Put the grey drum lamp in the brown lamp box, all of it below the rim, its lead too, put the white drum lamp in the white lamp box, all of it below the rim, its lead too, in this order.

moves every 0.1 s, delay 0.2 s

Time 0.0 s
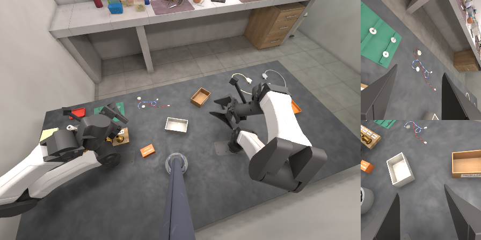C561 R534619331427563525542513590075 L419618328505553585573440533075

hold
R497500501502497499500
R493501502505494498500
R487503505510488495500
R481505509515482492496
R477507513520477490500
R475507517524475488500
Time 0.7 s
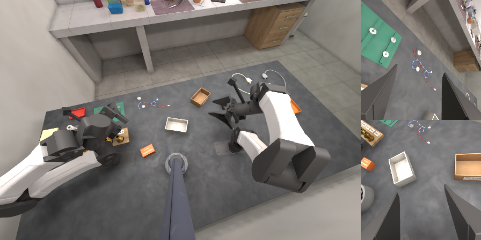C561 R532618330425563522536510593075 L419618328505553585573440533075

R474506521527474488500
R473505522529473489496
R472505522531471490500
R472505520532469491500
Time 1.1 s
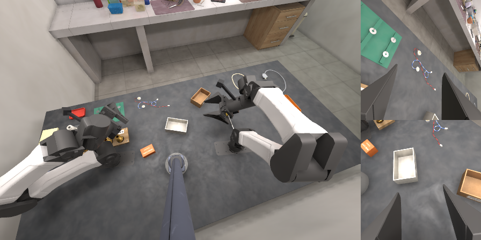C561 R523620331426566512510493599071 L419618328505553585573440533075

R471505519533468492500
R470505518533467492497
R469506517533467493500
R469506516532467494500
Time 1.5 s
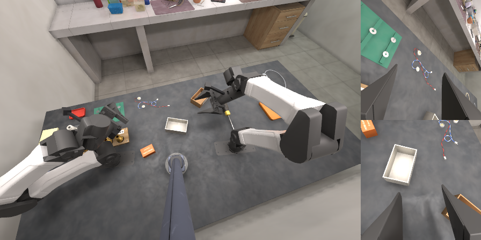C561 R514622335428569506480471593067 L419618328505553585573440533075

R470507516532466495500
R470507516531466495496
R470507515531465496500
R470507514531465496500
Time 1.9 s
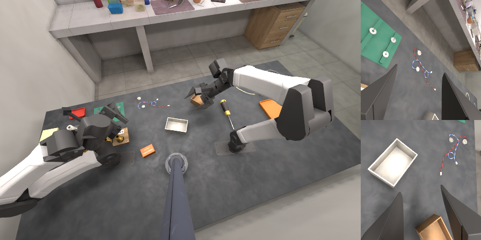C561 R504623339431572502451450572064 L419618328505553585573440533075

R471507513531465497500
R472508513531465497496
R472508513530465498500
R471509514530465498500
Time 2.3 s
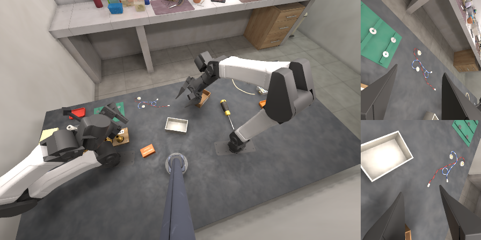C561 R494624342433574499431438537060 L419618328505553585573440533075

R471509513529464498500
R472509512529464498497
R474509511528464498500
R475509511528464499500
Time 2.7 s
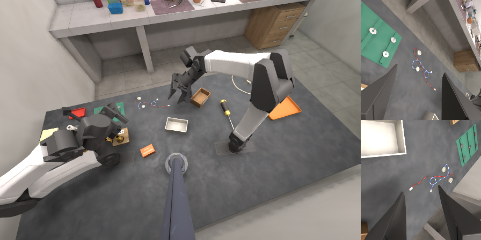C561 R484626346434575497425434496056 L419618328505553585573440533075

R475509511528464499500
R475510511527464499496
R474510511527464500500
R474510510527464500500
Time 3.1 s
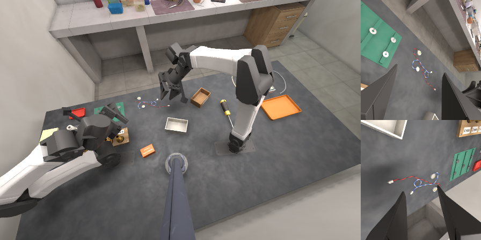C561 R474627349435576494434440455053 L419618328505553585573440533075

R474510510527464500500
R474509510528464501497
R473509511528463501500
R473509512528463502500
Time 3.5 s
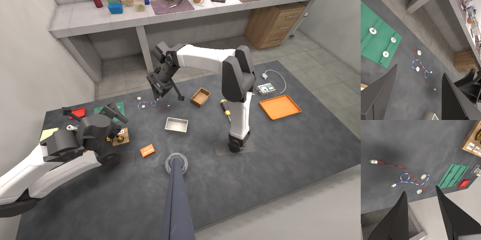C561 R464628352435576492455454424049 L419618328505553585573440533075

R472509513527463503500
R473510512527463503497
R475514510524467503500
R477520508521472502500
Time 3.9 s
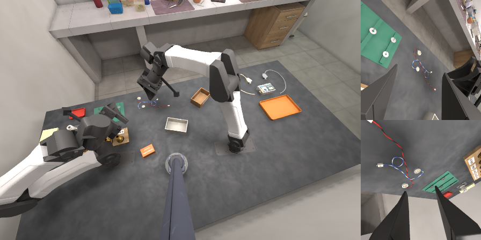C561 R454630355435576490485475404046 L419618328505553585573440533075

R481526505515479501500
R485530503
R488525503
hold
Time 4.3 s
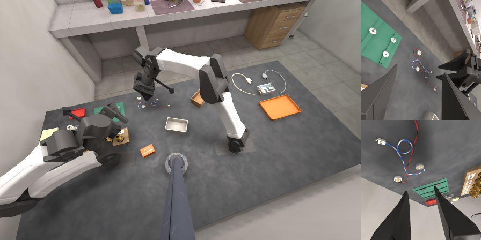C561 R447635357437576487513494401043 L419618328505553585573440533075

hold
R495503504
R497503503503499501500
R494506501503499502500
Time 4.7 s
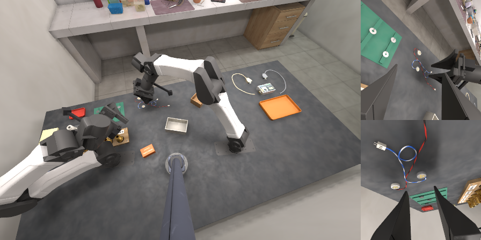C561 R445641357438577486519497402043 L419618328505553585573440533075

R488510498502499504500
R481513496503499506500
R476515495503500509500
R476516496502500509500
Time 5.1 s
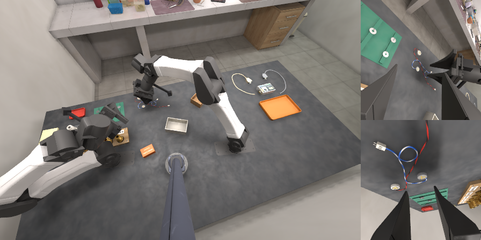C561 R444642356437577486520498402043 L419618328505553585573440533075

R480514498
R483511501
R488510502
R492509501
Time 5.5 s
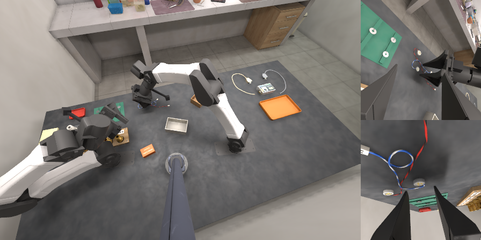C561 R439647354434574487521501402043 L419618328505553585573440533075

R495506501
hold
hold
R497501499499501501497
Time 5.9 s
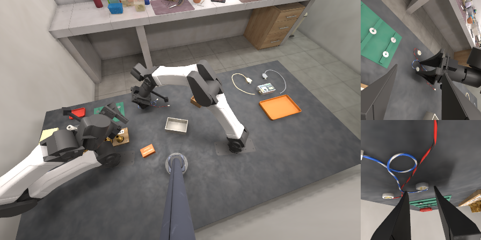C561 R437650354432572488520503402043 L419618328505553585573440533075

R498499499500501501500
R498498498501501502492
R499497499
hold
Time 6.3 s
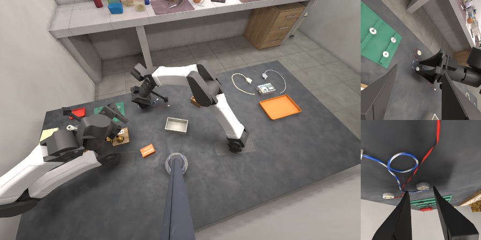C561 R437650355431572488520503402040 L419618328505553585573440533075

hold
R497495502
hold
R498496501501501501484
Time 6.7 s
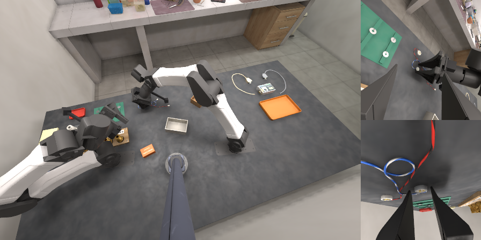C561 R437650354431571488520503402032 L419618328505553585573440533075

hold
hold
R498496502
hold
R498496502501501501496
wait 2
R498488502500503500500
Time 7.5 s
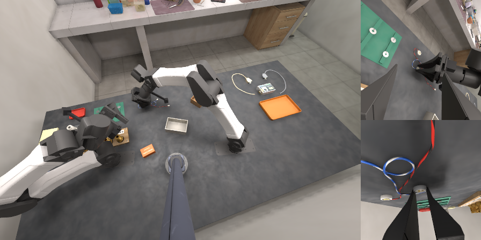C561 R437650354431571488520503402019 L419618328505553585573440533075

R499479503500506500500
R500467503499510498500
R504457503498514496500
R510447503496518494500
R517443503495522492500
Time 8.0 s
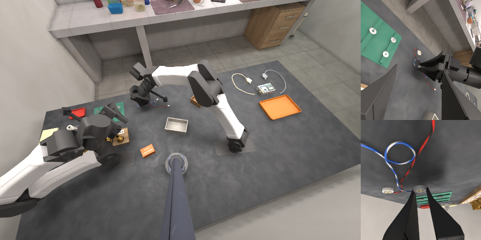C561 R436646355430571491518505402019 L419618328505553585573440533075

R523450502494526492500
R527462500493529492500
R530472500493531492500
R530476502494532493500
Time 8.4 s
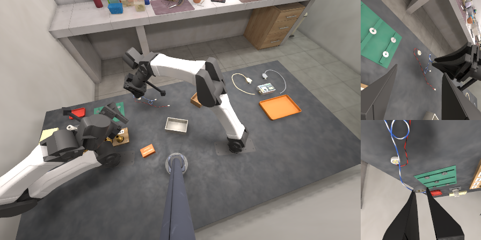C561 R436628357429571501502504400019 L419618328505553585573440533075

R530476504495533495500
R531476505496533495500
R532477505496533496500
R532478505496533496500
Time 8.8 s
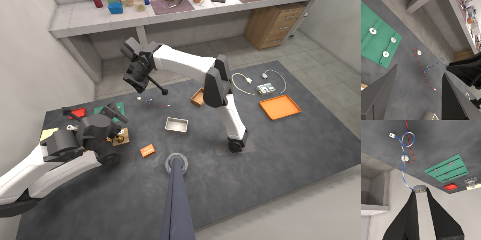C561 R443619357435574515477499403019 L419618328505553585573440533075

R532478505496533497500
R532477505496534497500
R533478505496534497500
R534479505496533496500
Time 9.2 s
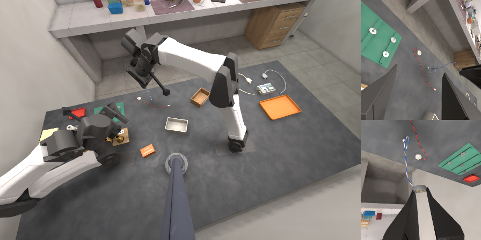C561 R450612358443576530450497413019 L419618328505553585573440533075

R537481504496533496500
R539483503496533496500
R540487502496532496500
R541487501497531496500
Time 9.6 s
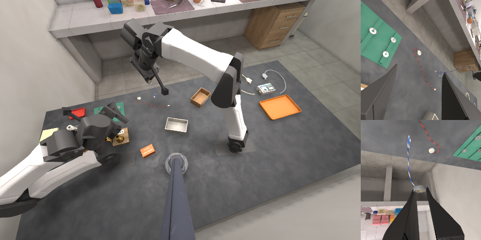C561 R457604360454577543428496431019 L419618328505553585573440533075

R546487502498529497500
R553487503500526498500
R558489505501524499500
R559493506503523500500
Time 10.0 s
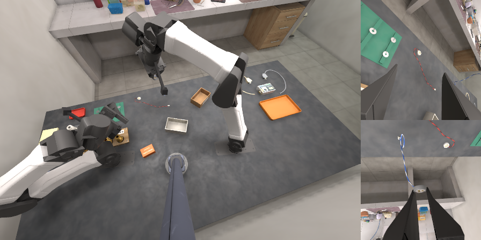C561 R467600361468580551412495452019 L419618328505553585573440533075

R556496507504521502500
R553497508505520503500
R550497510505520504500
R548497511506519505500
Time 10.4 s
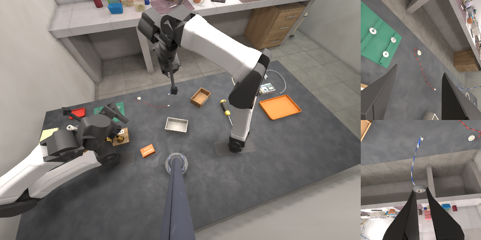C561 R485598361481580557404498472019 L419618328505553585573440533075

R548497511506519505500
R549498510506519504500
R547497510506518504500
R546497510506517504500
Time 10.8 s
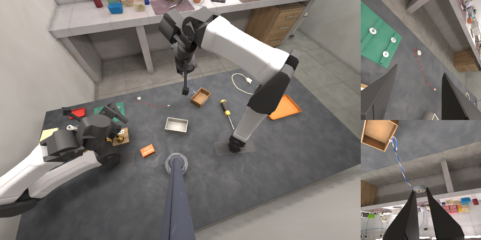C561 R501598363491578562401497489019 L419618328505553585573440533075

R540497509505515503500
R532497507505513503500
R520498506
hold
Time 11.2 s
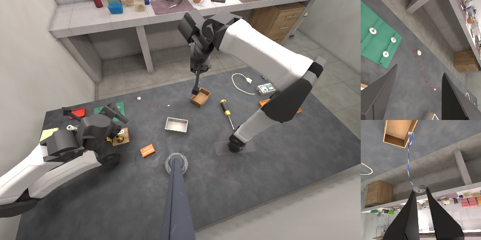C561 R516598365500576565400495506019 L419618328505553585573440533075

hold
hold
hold
hold
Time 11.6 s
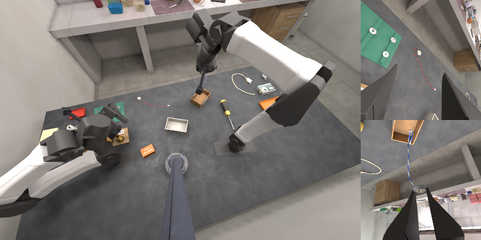C561 R521598365503574567401494512019 L419618328505553585573440533075

hold
hold
hold
hold
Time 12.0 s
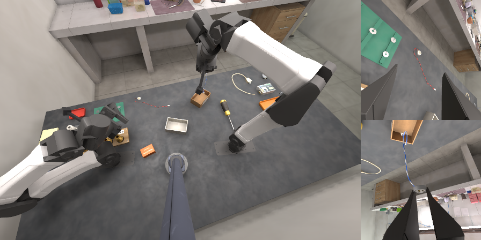C561 R521598366503574567401493512019 L419618328505553585573440533075

hold
hold
hold
hold
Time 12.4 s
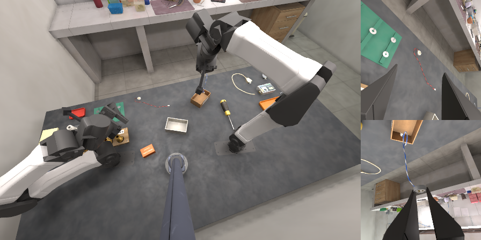C561 R521598366503574567401493512019 L419618328505553585573440533075

hold
R499504502503502501500
R498511501504503500500
R497520503504504500500
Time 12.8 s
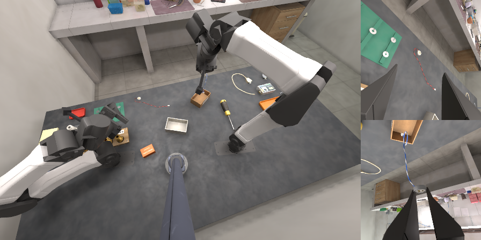C561 R521598366503574567401493512019 L419618328505553585573440533075

R496525505
R499530505504503501500
R501533504505500501500
R501537507
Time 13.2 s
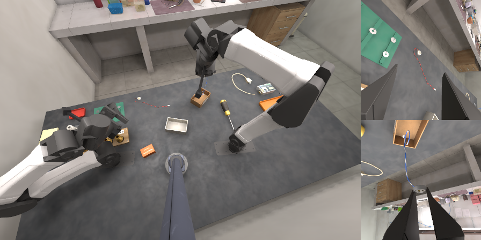C561 R521604364506574567401496513019 L419618328505553585573440533075

R500541512
R498541519505498503500
R497539522
R497533519
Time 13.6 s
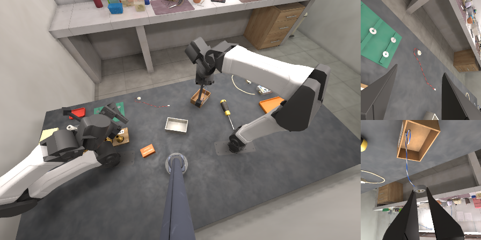C561 R523617364508574567401498514019 L419618328505553585573440533075

R497526514504497504500
R496514510
R495505507
R495500506
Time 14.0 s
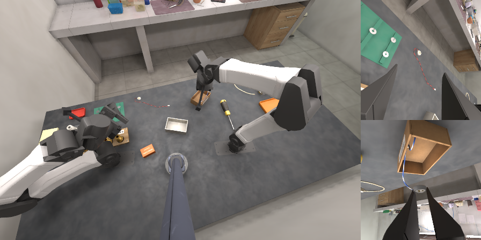C561 R526630367508573567401497514019 L419618328505553585573440533075

hold
hold
hold
R499504507
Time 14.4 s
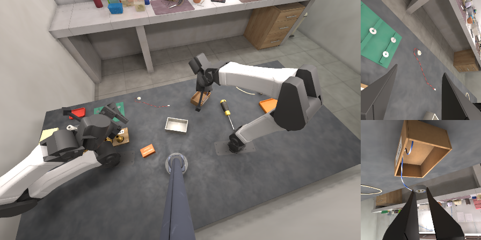C561 R525631368506572569401495513019 L419618328505553585573440533075

R501510512
R503517516499496499500
R503520518498493499500
R500522517496490499500
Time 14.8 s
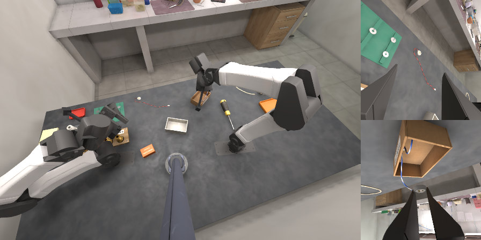C561 R526632369506572569401495514019 L419618328505553585573440533075

R497523515495488500500
R492524508
R489523501497491501500
R488521496
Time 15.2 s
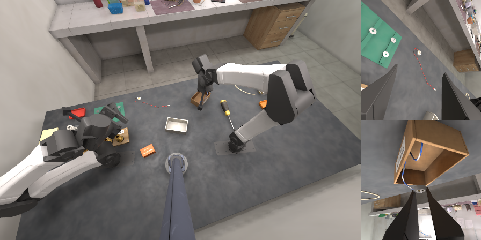C561 R528639374505575566401498510019 L419618328505553585573440533075

R488518494
R488516493
R489514494
R492509497
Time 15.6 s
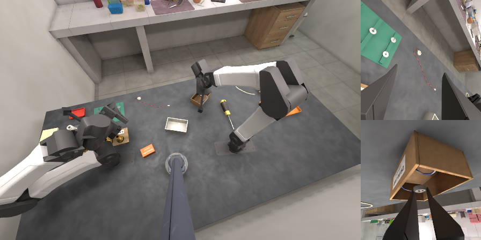C561 R526646373501578563400499503019 L419618328505553585573440533075

hold
R497501503
hold
hold
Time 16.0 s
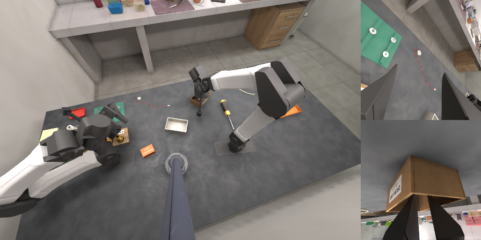C561 R524650370499578563400498501019 L419618328505553585573440533075

R499502502
R499504502501501501510
R499504502501501501507
hold
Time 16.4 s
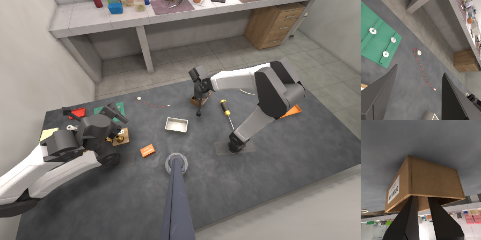C561 R523651370499577563400498501020 L419618328505553585573440533075

hold
hold
hold
R499499501
R500493499
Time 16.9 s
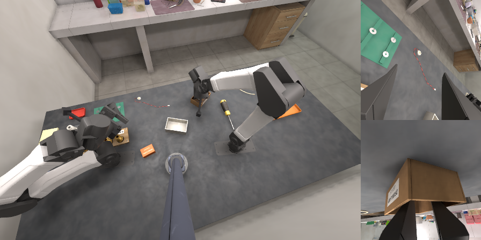C561 R523651370499577564400498501026 L419618328505553585573440533075

R500485497
R500476494
R500469491500501500503
R502464486
R504461483498502498504
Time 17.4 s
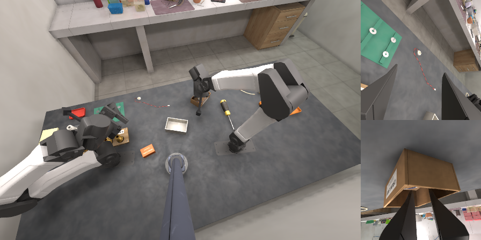C561 R522646370497576565400496500026 L419618328505553585573440533075

R506464482
R508470482
R509482485
hold
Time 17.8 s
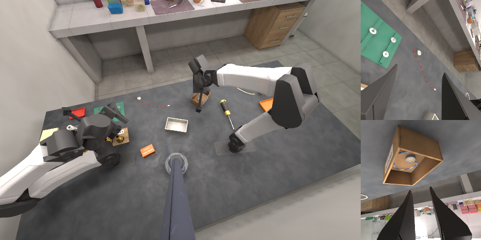C561 R520634368495574567400494500030 L419618328505553585573440533075

hold
hold
R495499498498499499500
R482498499499495499503
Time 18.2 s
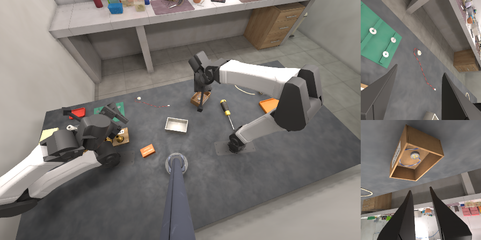C561 R522631365498576565400496501030 L419618328505553585573440533075

R464497500499490499500
R450497500499485499500
R439497500499481499500
R433497500499478499500
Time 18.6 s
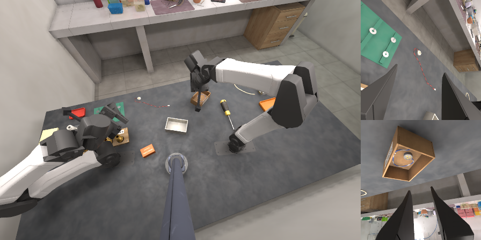C561 R516630365494577564400497495033 L419618328505553585573440533075

R430498499498476499500
R427499499499475498503
R426500498499474498500
R427501497499474498500
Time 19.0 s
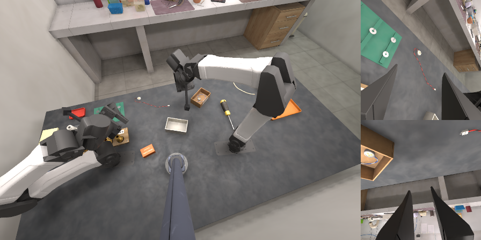C561 R496629366482577561403497476035 L419618328505553585573440533075

R427502497500473498500
R428504497500473498500
R429506496500473498500
R430507496500473497504
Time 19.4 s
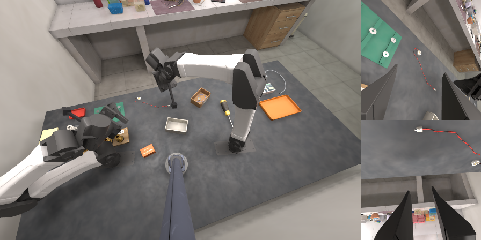C561 R472628366468577556412497453036 L419618328505553585573440533075

R431507495500473497500
R434510494500473497500
R445518495500477496500
R458527496499481496500
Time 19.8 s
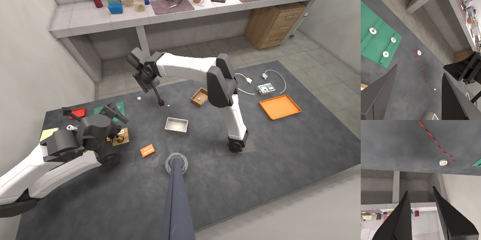C561 R449629367455575548425498434040 L419618328505553585573440533075

R474533498499487495500
R485533499
R493524500
R497514500
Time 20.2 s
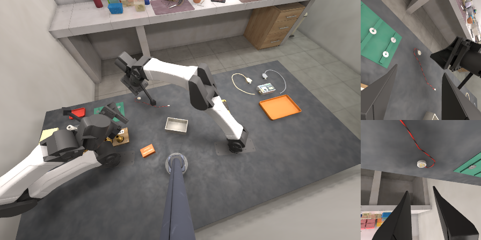C561 R435635367448575541437499422040 L419618328505553585573440533075

hold
hold
R493507504500498503500
R489513508500498506500
R484519511500498508500
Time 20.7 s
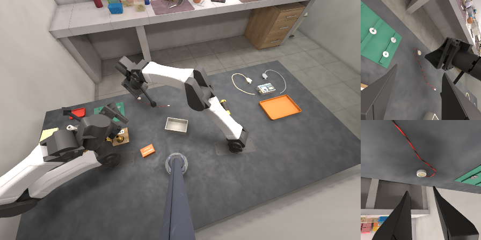C561 R434640367450577539439500421040 L419618328505553585573440533075

R482520513500498510500
R482517512
R484513509
R487511505
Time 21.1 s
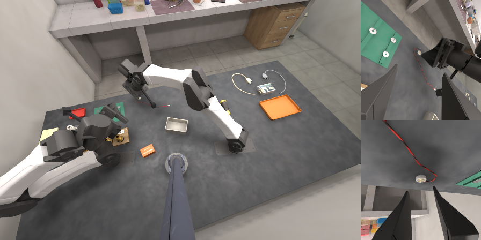C561 R433645369447576538439497421040 L419618328505553585573440533075

R492510503
R495508501
R496506501
hold
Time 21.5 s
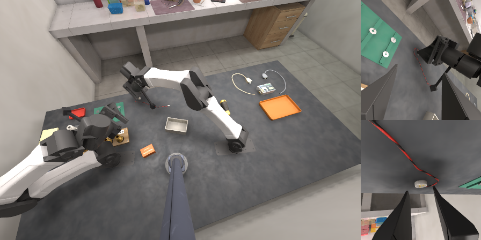C561 R430649371443573538440494420040 L419618328505553585573440533075

hold
R497503502
R498503502500500500500
R498503502500500500492
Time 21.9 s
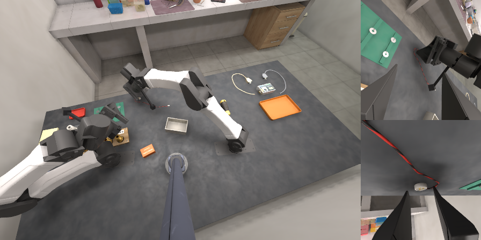C561 R429649371442572538440494420040 L419618328505553585573440533075

hold
hold
hold
R500502500499500499484
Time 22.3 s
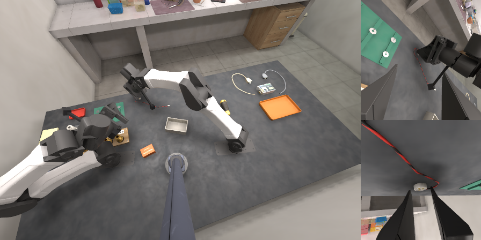C561 R429650372442572538440494420032 L419618328505553585573440533075

hold
hold
hold
R503504499499500499496
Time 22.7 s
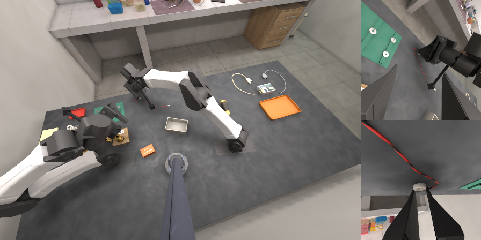C561 R428649372442572539440494420019 L419618328505553585573440533075

R502504499
hold
hold
R502495499
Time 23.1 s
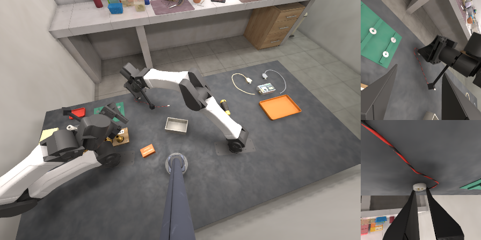C561 R428650372442572538440494420018 L419618328505553585573440533075

R504487498
R509475497500499499500
R515463495500498500500
R523451493500497500500
R532446490500496500500
R539443486500494499500
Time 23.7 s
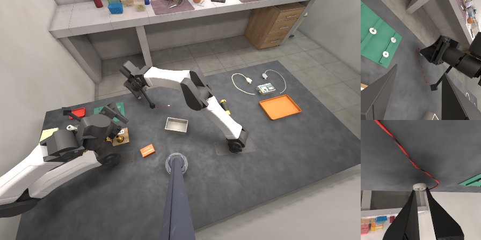C561 R430644371442572539440494420018 L419618328505553585573440533075

R543442482500493499500
R544443480500492499500
R545444478500492499500
R545445477500491498500
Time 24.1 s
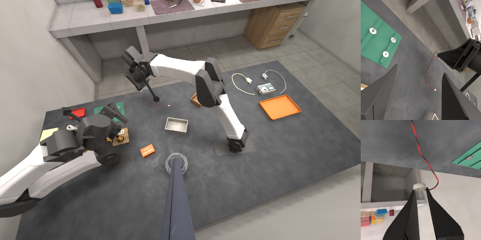C561 R439626369439570538442494419018 L419618328505553585573440533075

R546446476500491498500
R547447475500491498500
R549449474499491497500
R549452472499491497500
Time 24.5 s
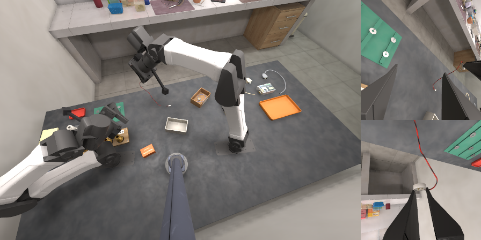C561 R451607364435567536447494415018 L419618328505553585573440533075

R549454469499491497500
R547462464499491497500
R544472460499491497500
R540483457499491497500
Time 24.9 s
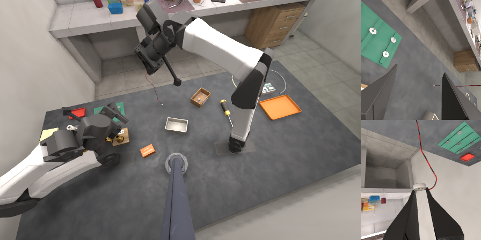C561 R463590358432565533452495412018 L419618328505553585573440533075

R538492456499492497500
R534497455499493498500
R530501455499494498500
R527502457500494499500
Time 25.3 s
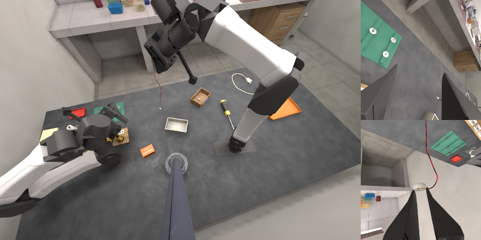C561 R475581347430565529459496409018 L419618328505553585573440533075

R525503459500495499500
R522503465500497500500
R518503473500498500500
R512503483
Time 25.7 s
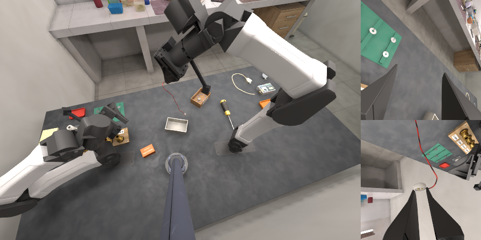C561 R483581334428565524466496406018 L419618328505553585573440533075

R507502492
hold
hold
hold
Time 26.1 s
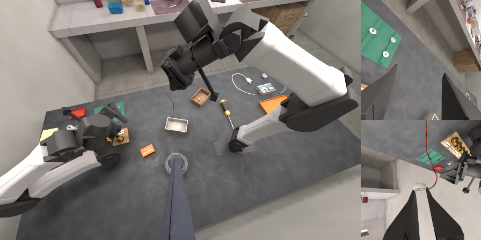C561 R488581326427565521469496405018 L419618328505553585573440533075

hold
hold
hold
hold
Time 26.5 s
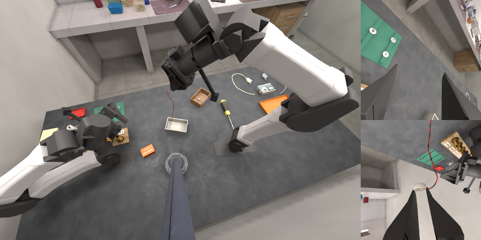C561 R488581326427565522468496405018 L419618328505553585573440533075

hold
hold
hold
hold
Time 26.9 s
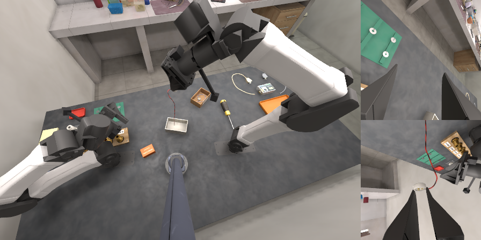C561 R488581326427565522468496405018 L419618328505553585573440533075

hold
hold
hold
hold
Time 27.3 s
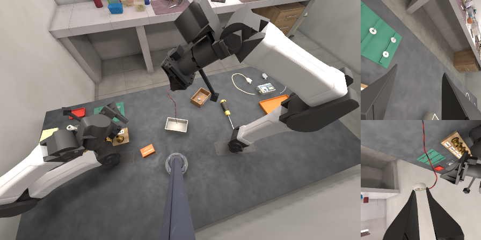C561 R488581326427565522468496405018 L419618328505553585573440533075

hold
hold
hold
R506505498500500498500
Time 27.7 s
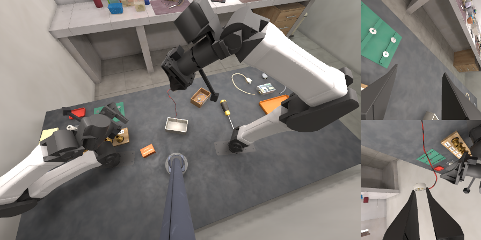C561 R488581326427565522468496405018 L419618328505553585573440533075

R510511497499498497500
R513520496500497497500
R513527496500496497500
R507532499500495498500
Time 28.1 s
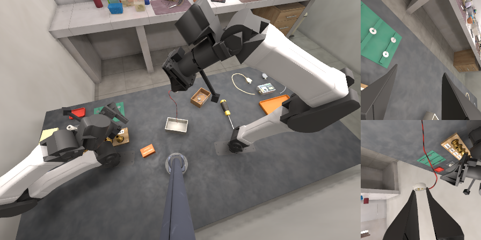C561 R489583326428566522468496405018 L419618328505553585573440533075

R498532504501496500500
R487531512501497501500
R478528519500499502500
R472526527
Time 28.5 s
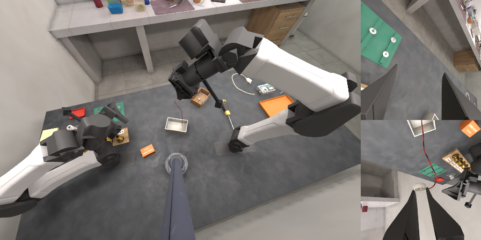C561 R493594325432571519470496405018 L419618328505553585573440533075

R469525532500500504500
R470526535500500505500
R472526537500500505500
R475526540
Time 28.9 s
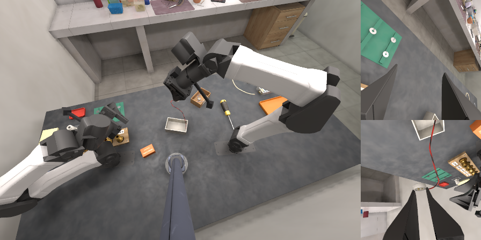C561 R488604333434573518468494405018 L419618328505553585573440533075

R477525543501499506500
R479525544501498506500
R481526542501497507500
R487529531502495506500
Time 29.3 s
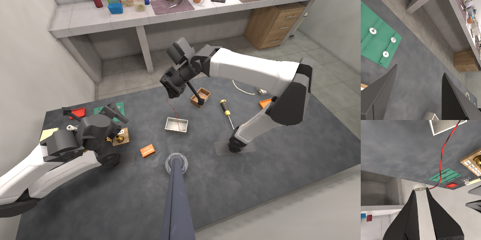C561 R483614344433572518465492407018 L419618328505553585573440533075

R493532518503493506500
R503532501504492505500
R510527488505491504500
R513519483505491504500
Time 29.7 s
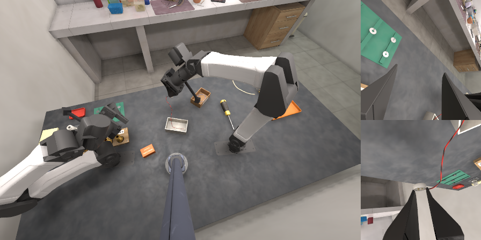C561 R481625353432571517467490406018 L419618328505553585573440533075

R510510484506492504500
R505504490
hold
hold
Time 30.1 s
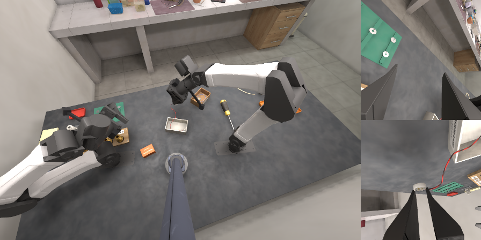C561 R487633347430570513473491404018 L419618328505553585573440533075

hold
R497497501502498502500
hold
R498498499
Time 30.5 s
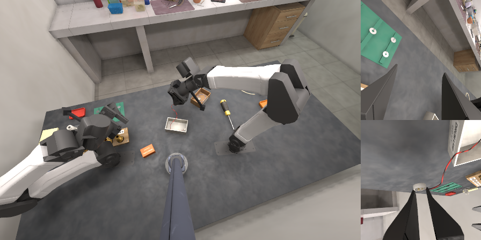C561 R487633347429569514474493404018 L419618328505553585573440533075

R500500493502497501500
R502502485503495501500
R505504477504494500500
R506505472506492500500
R504506468507491500500
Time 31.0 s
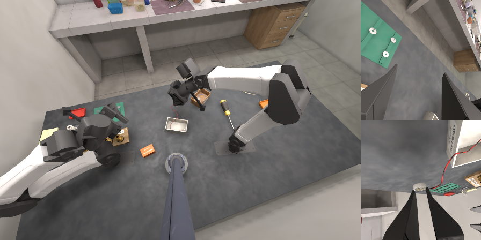C561 R487633345429569513476494403018 L419618328505553585573440533075

R502507466508489500500
R498507465508487500500
R495506466508485499500
R494503472506483498500
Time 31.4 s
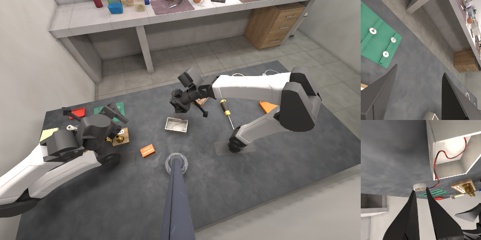C561 R489636334428569509485497401018 L419618328505553585573440533075

R494502479504484496500
R498506486502487493500
R502512489501491491500
R507519492500494491500
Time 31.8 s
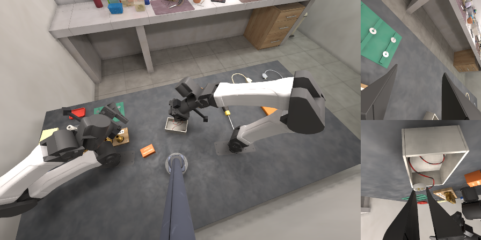C561 R487637324428570501500502400018 L419618328505553585573440533075

R510523494501496492500
R510523497
R509524498502498495500
R506521500
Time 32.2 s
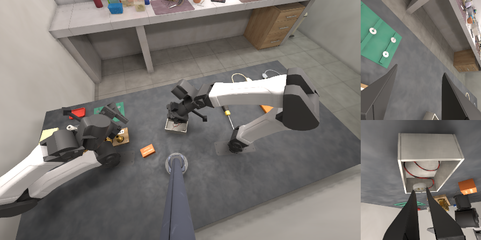C561 R487641321434575496508502400018 L419618328505553585573440533075

R503517502504499499500
R501511503504499500500
hold
hold
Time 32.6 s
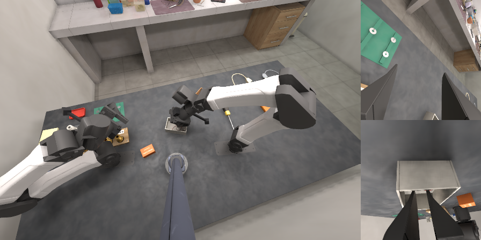C561 R491648320438578495509501400018 L419618328505553585573440533075

hold
hold
R498502501
R497503501501499501510
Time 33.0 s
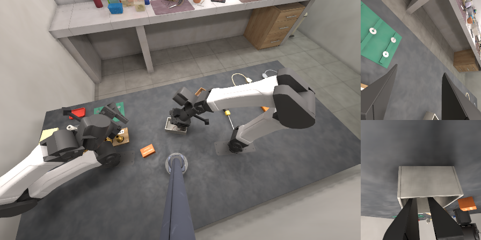C561 R491649320438578496510503400018 L419618328505553585573440533075

R497503501501499501508
hold
hold
hold
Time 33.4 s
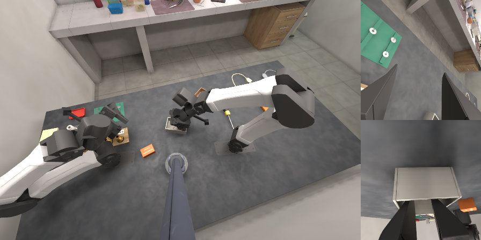C561 R491650320438578496510503401026 L419618328505553585573440533075

hold
R499498500
R501491500
R504481501
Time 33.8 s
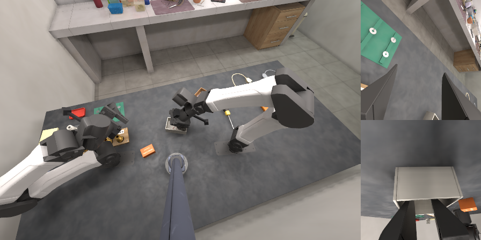C561 R490650320438578496510503401026 L419618328505553585573440533075

R509472501
R515466500
R527462498
R537458496499499496503
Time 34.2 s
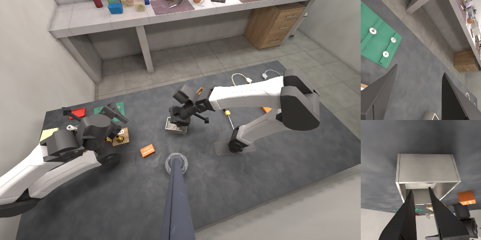C561 R490643321435576498509505401026 L419618328505553585573440533075

R546455495
R551455494
R549462493496497493500
R543471490
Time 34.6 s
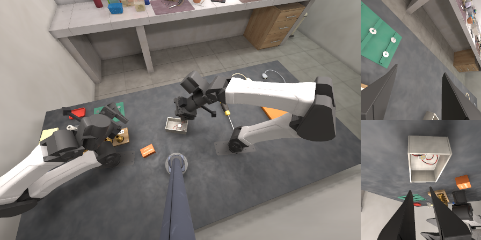C561 R497628323433574501507508401029 L419618328505553585573440533075

R532485488
hold
R513501490
hold
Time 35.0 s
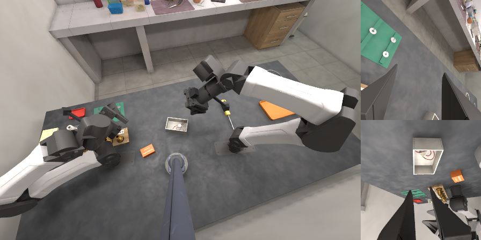C561 R507618323435576500507507400029 L419618328505553585573440533075

hold
hold
hold
R501499498
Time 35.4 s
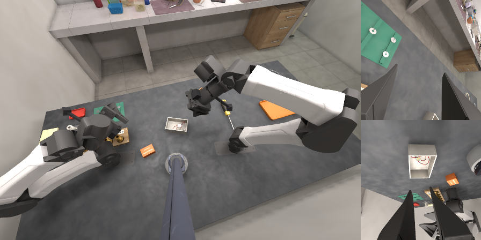C561 R509618322437578497509504400029 L419618328505553585573440533075

hold
hold
hold
hold
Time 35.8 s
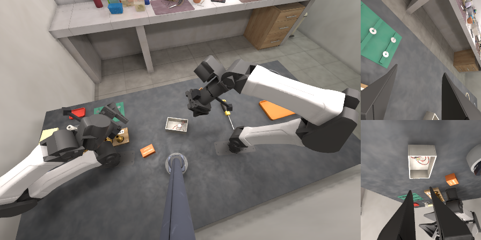C561 R509618322437578497509504400029 L419618328505553585573440533075

hold
hold
hold
hold
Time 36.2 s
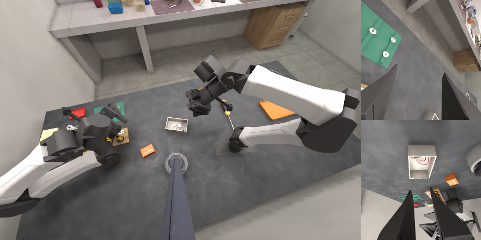C561 R509618322437578497509504400029 L419618328505553585573440533075

done
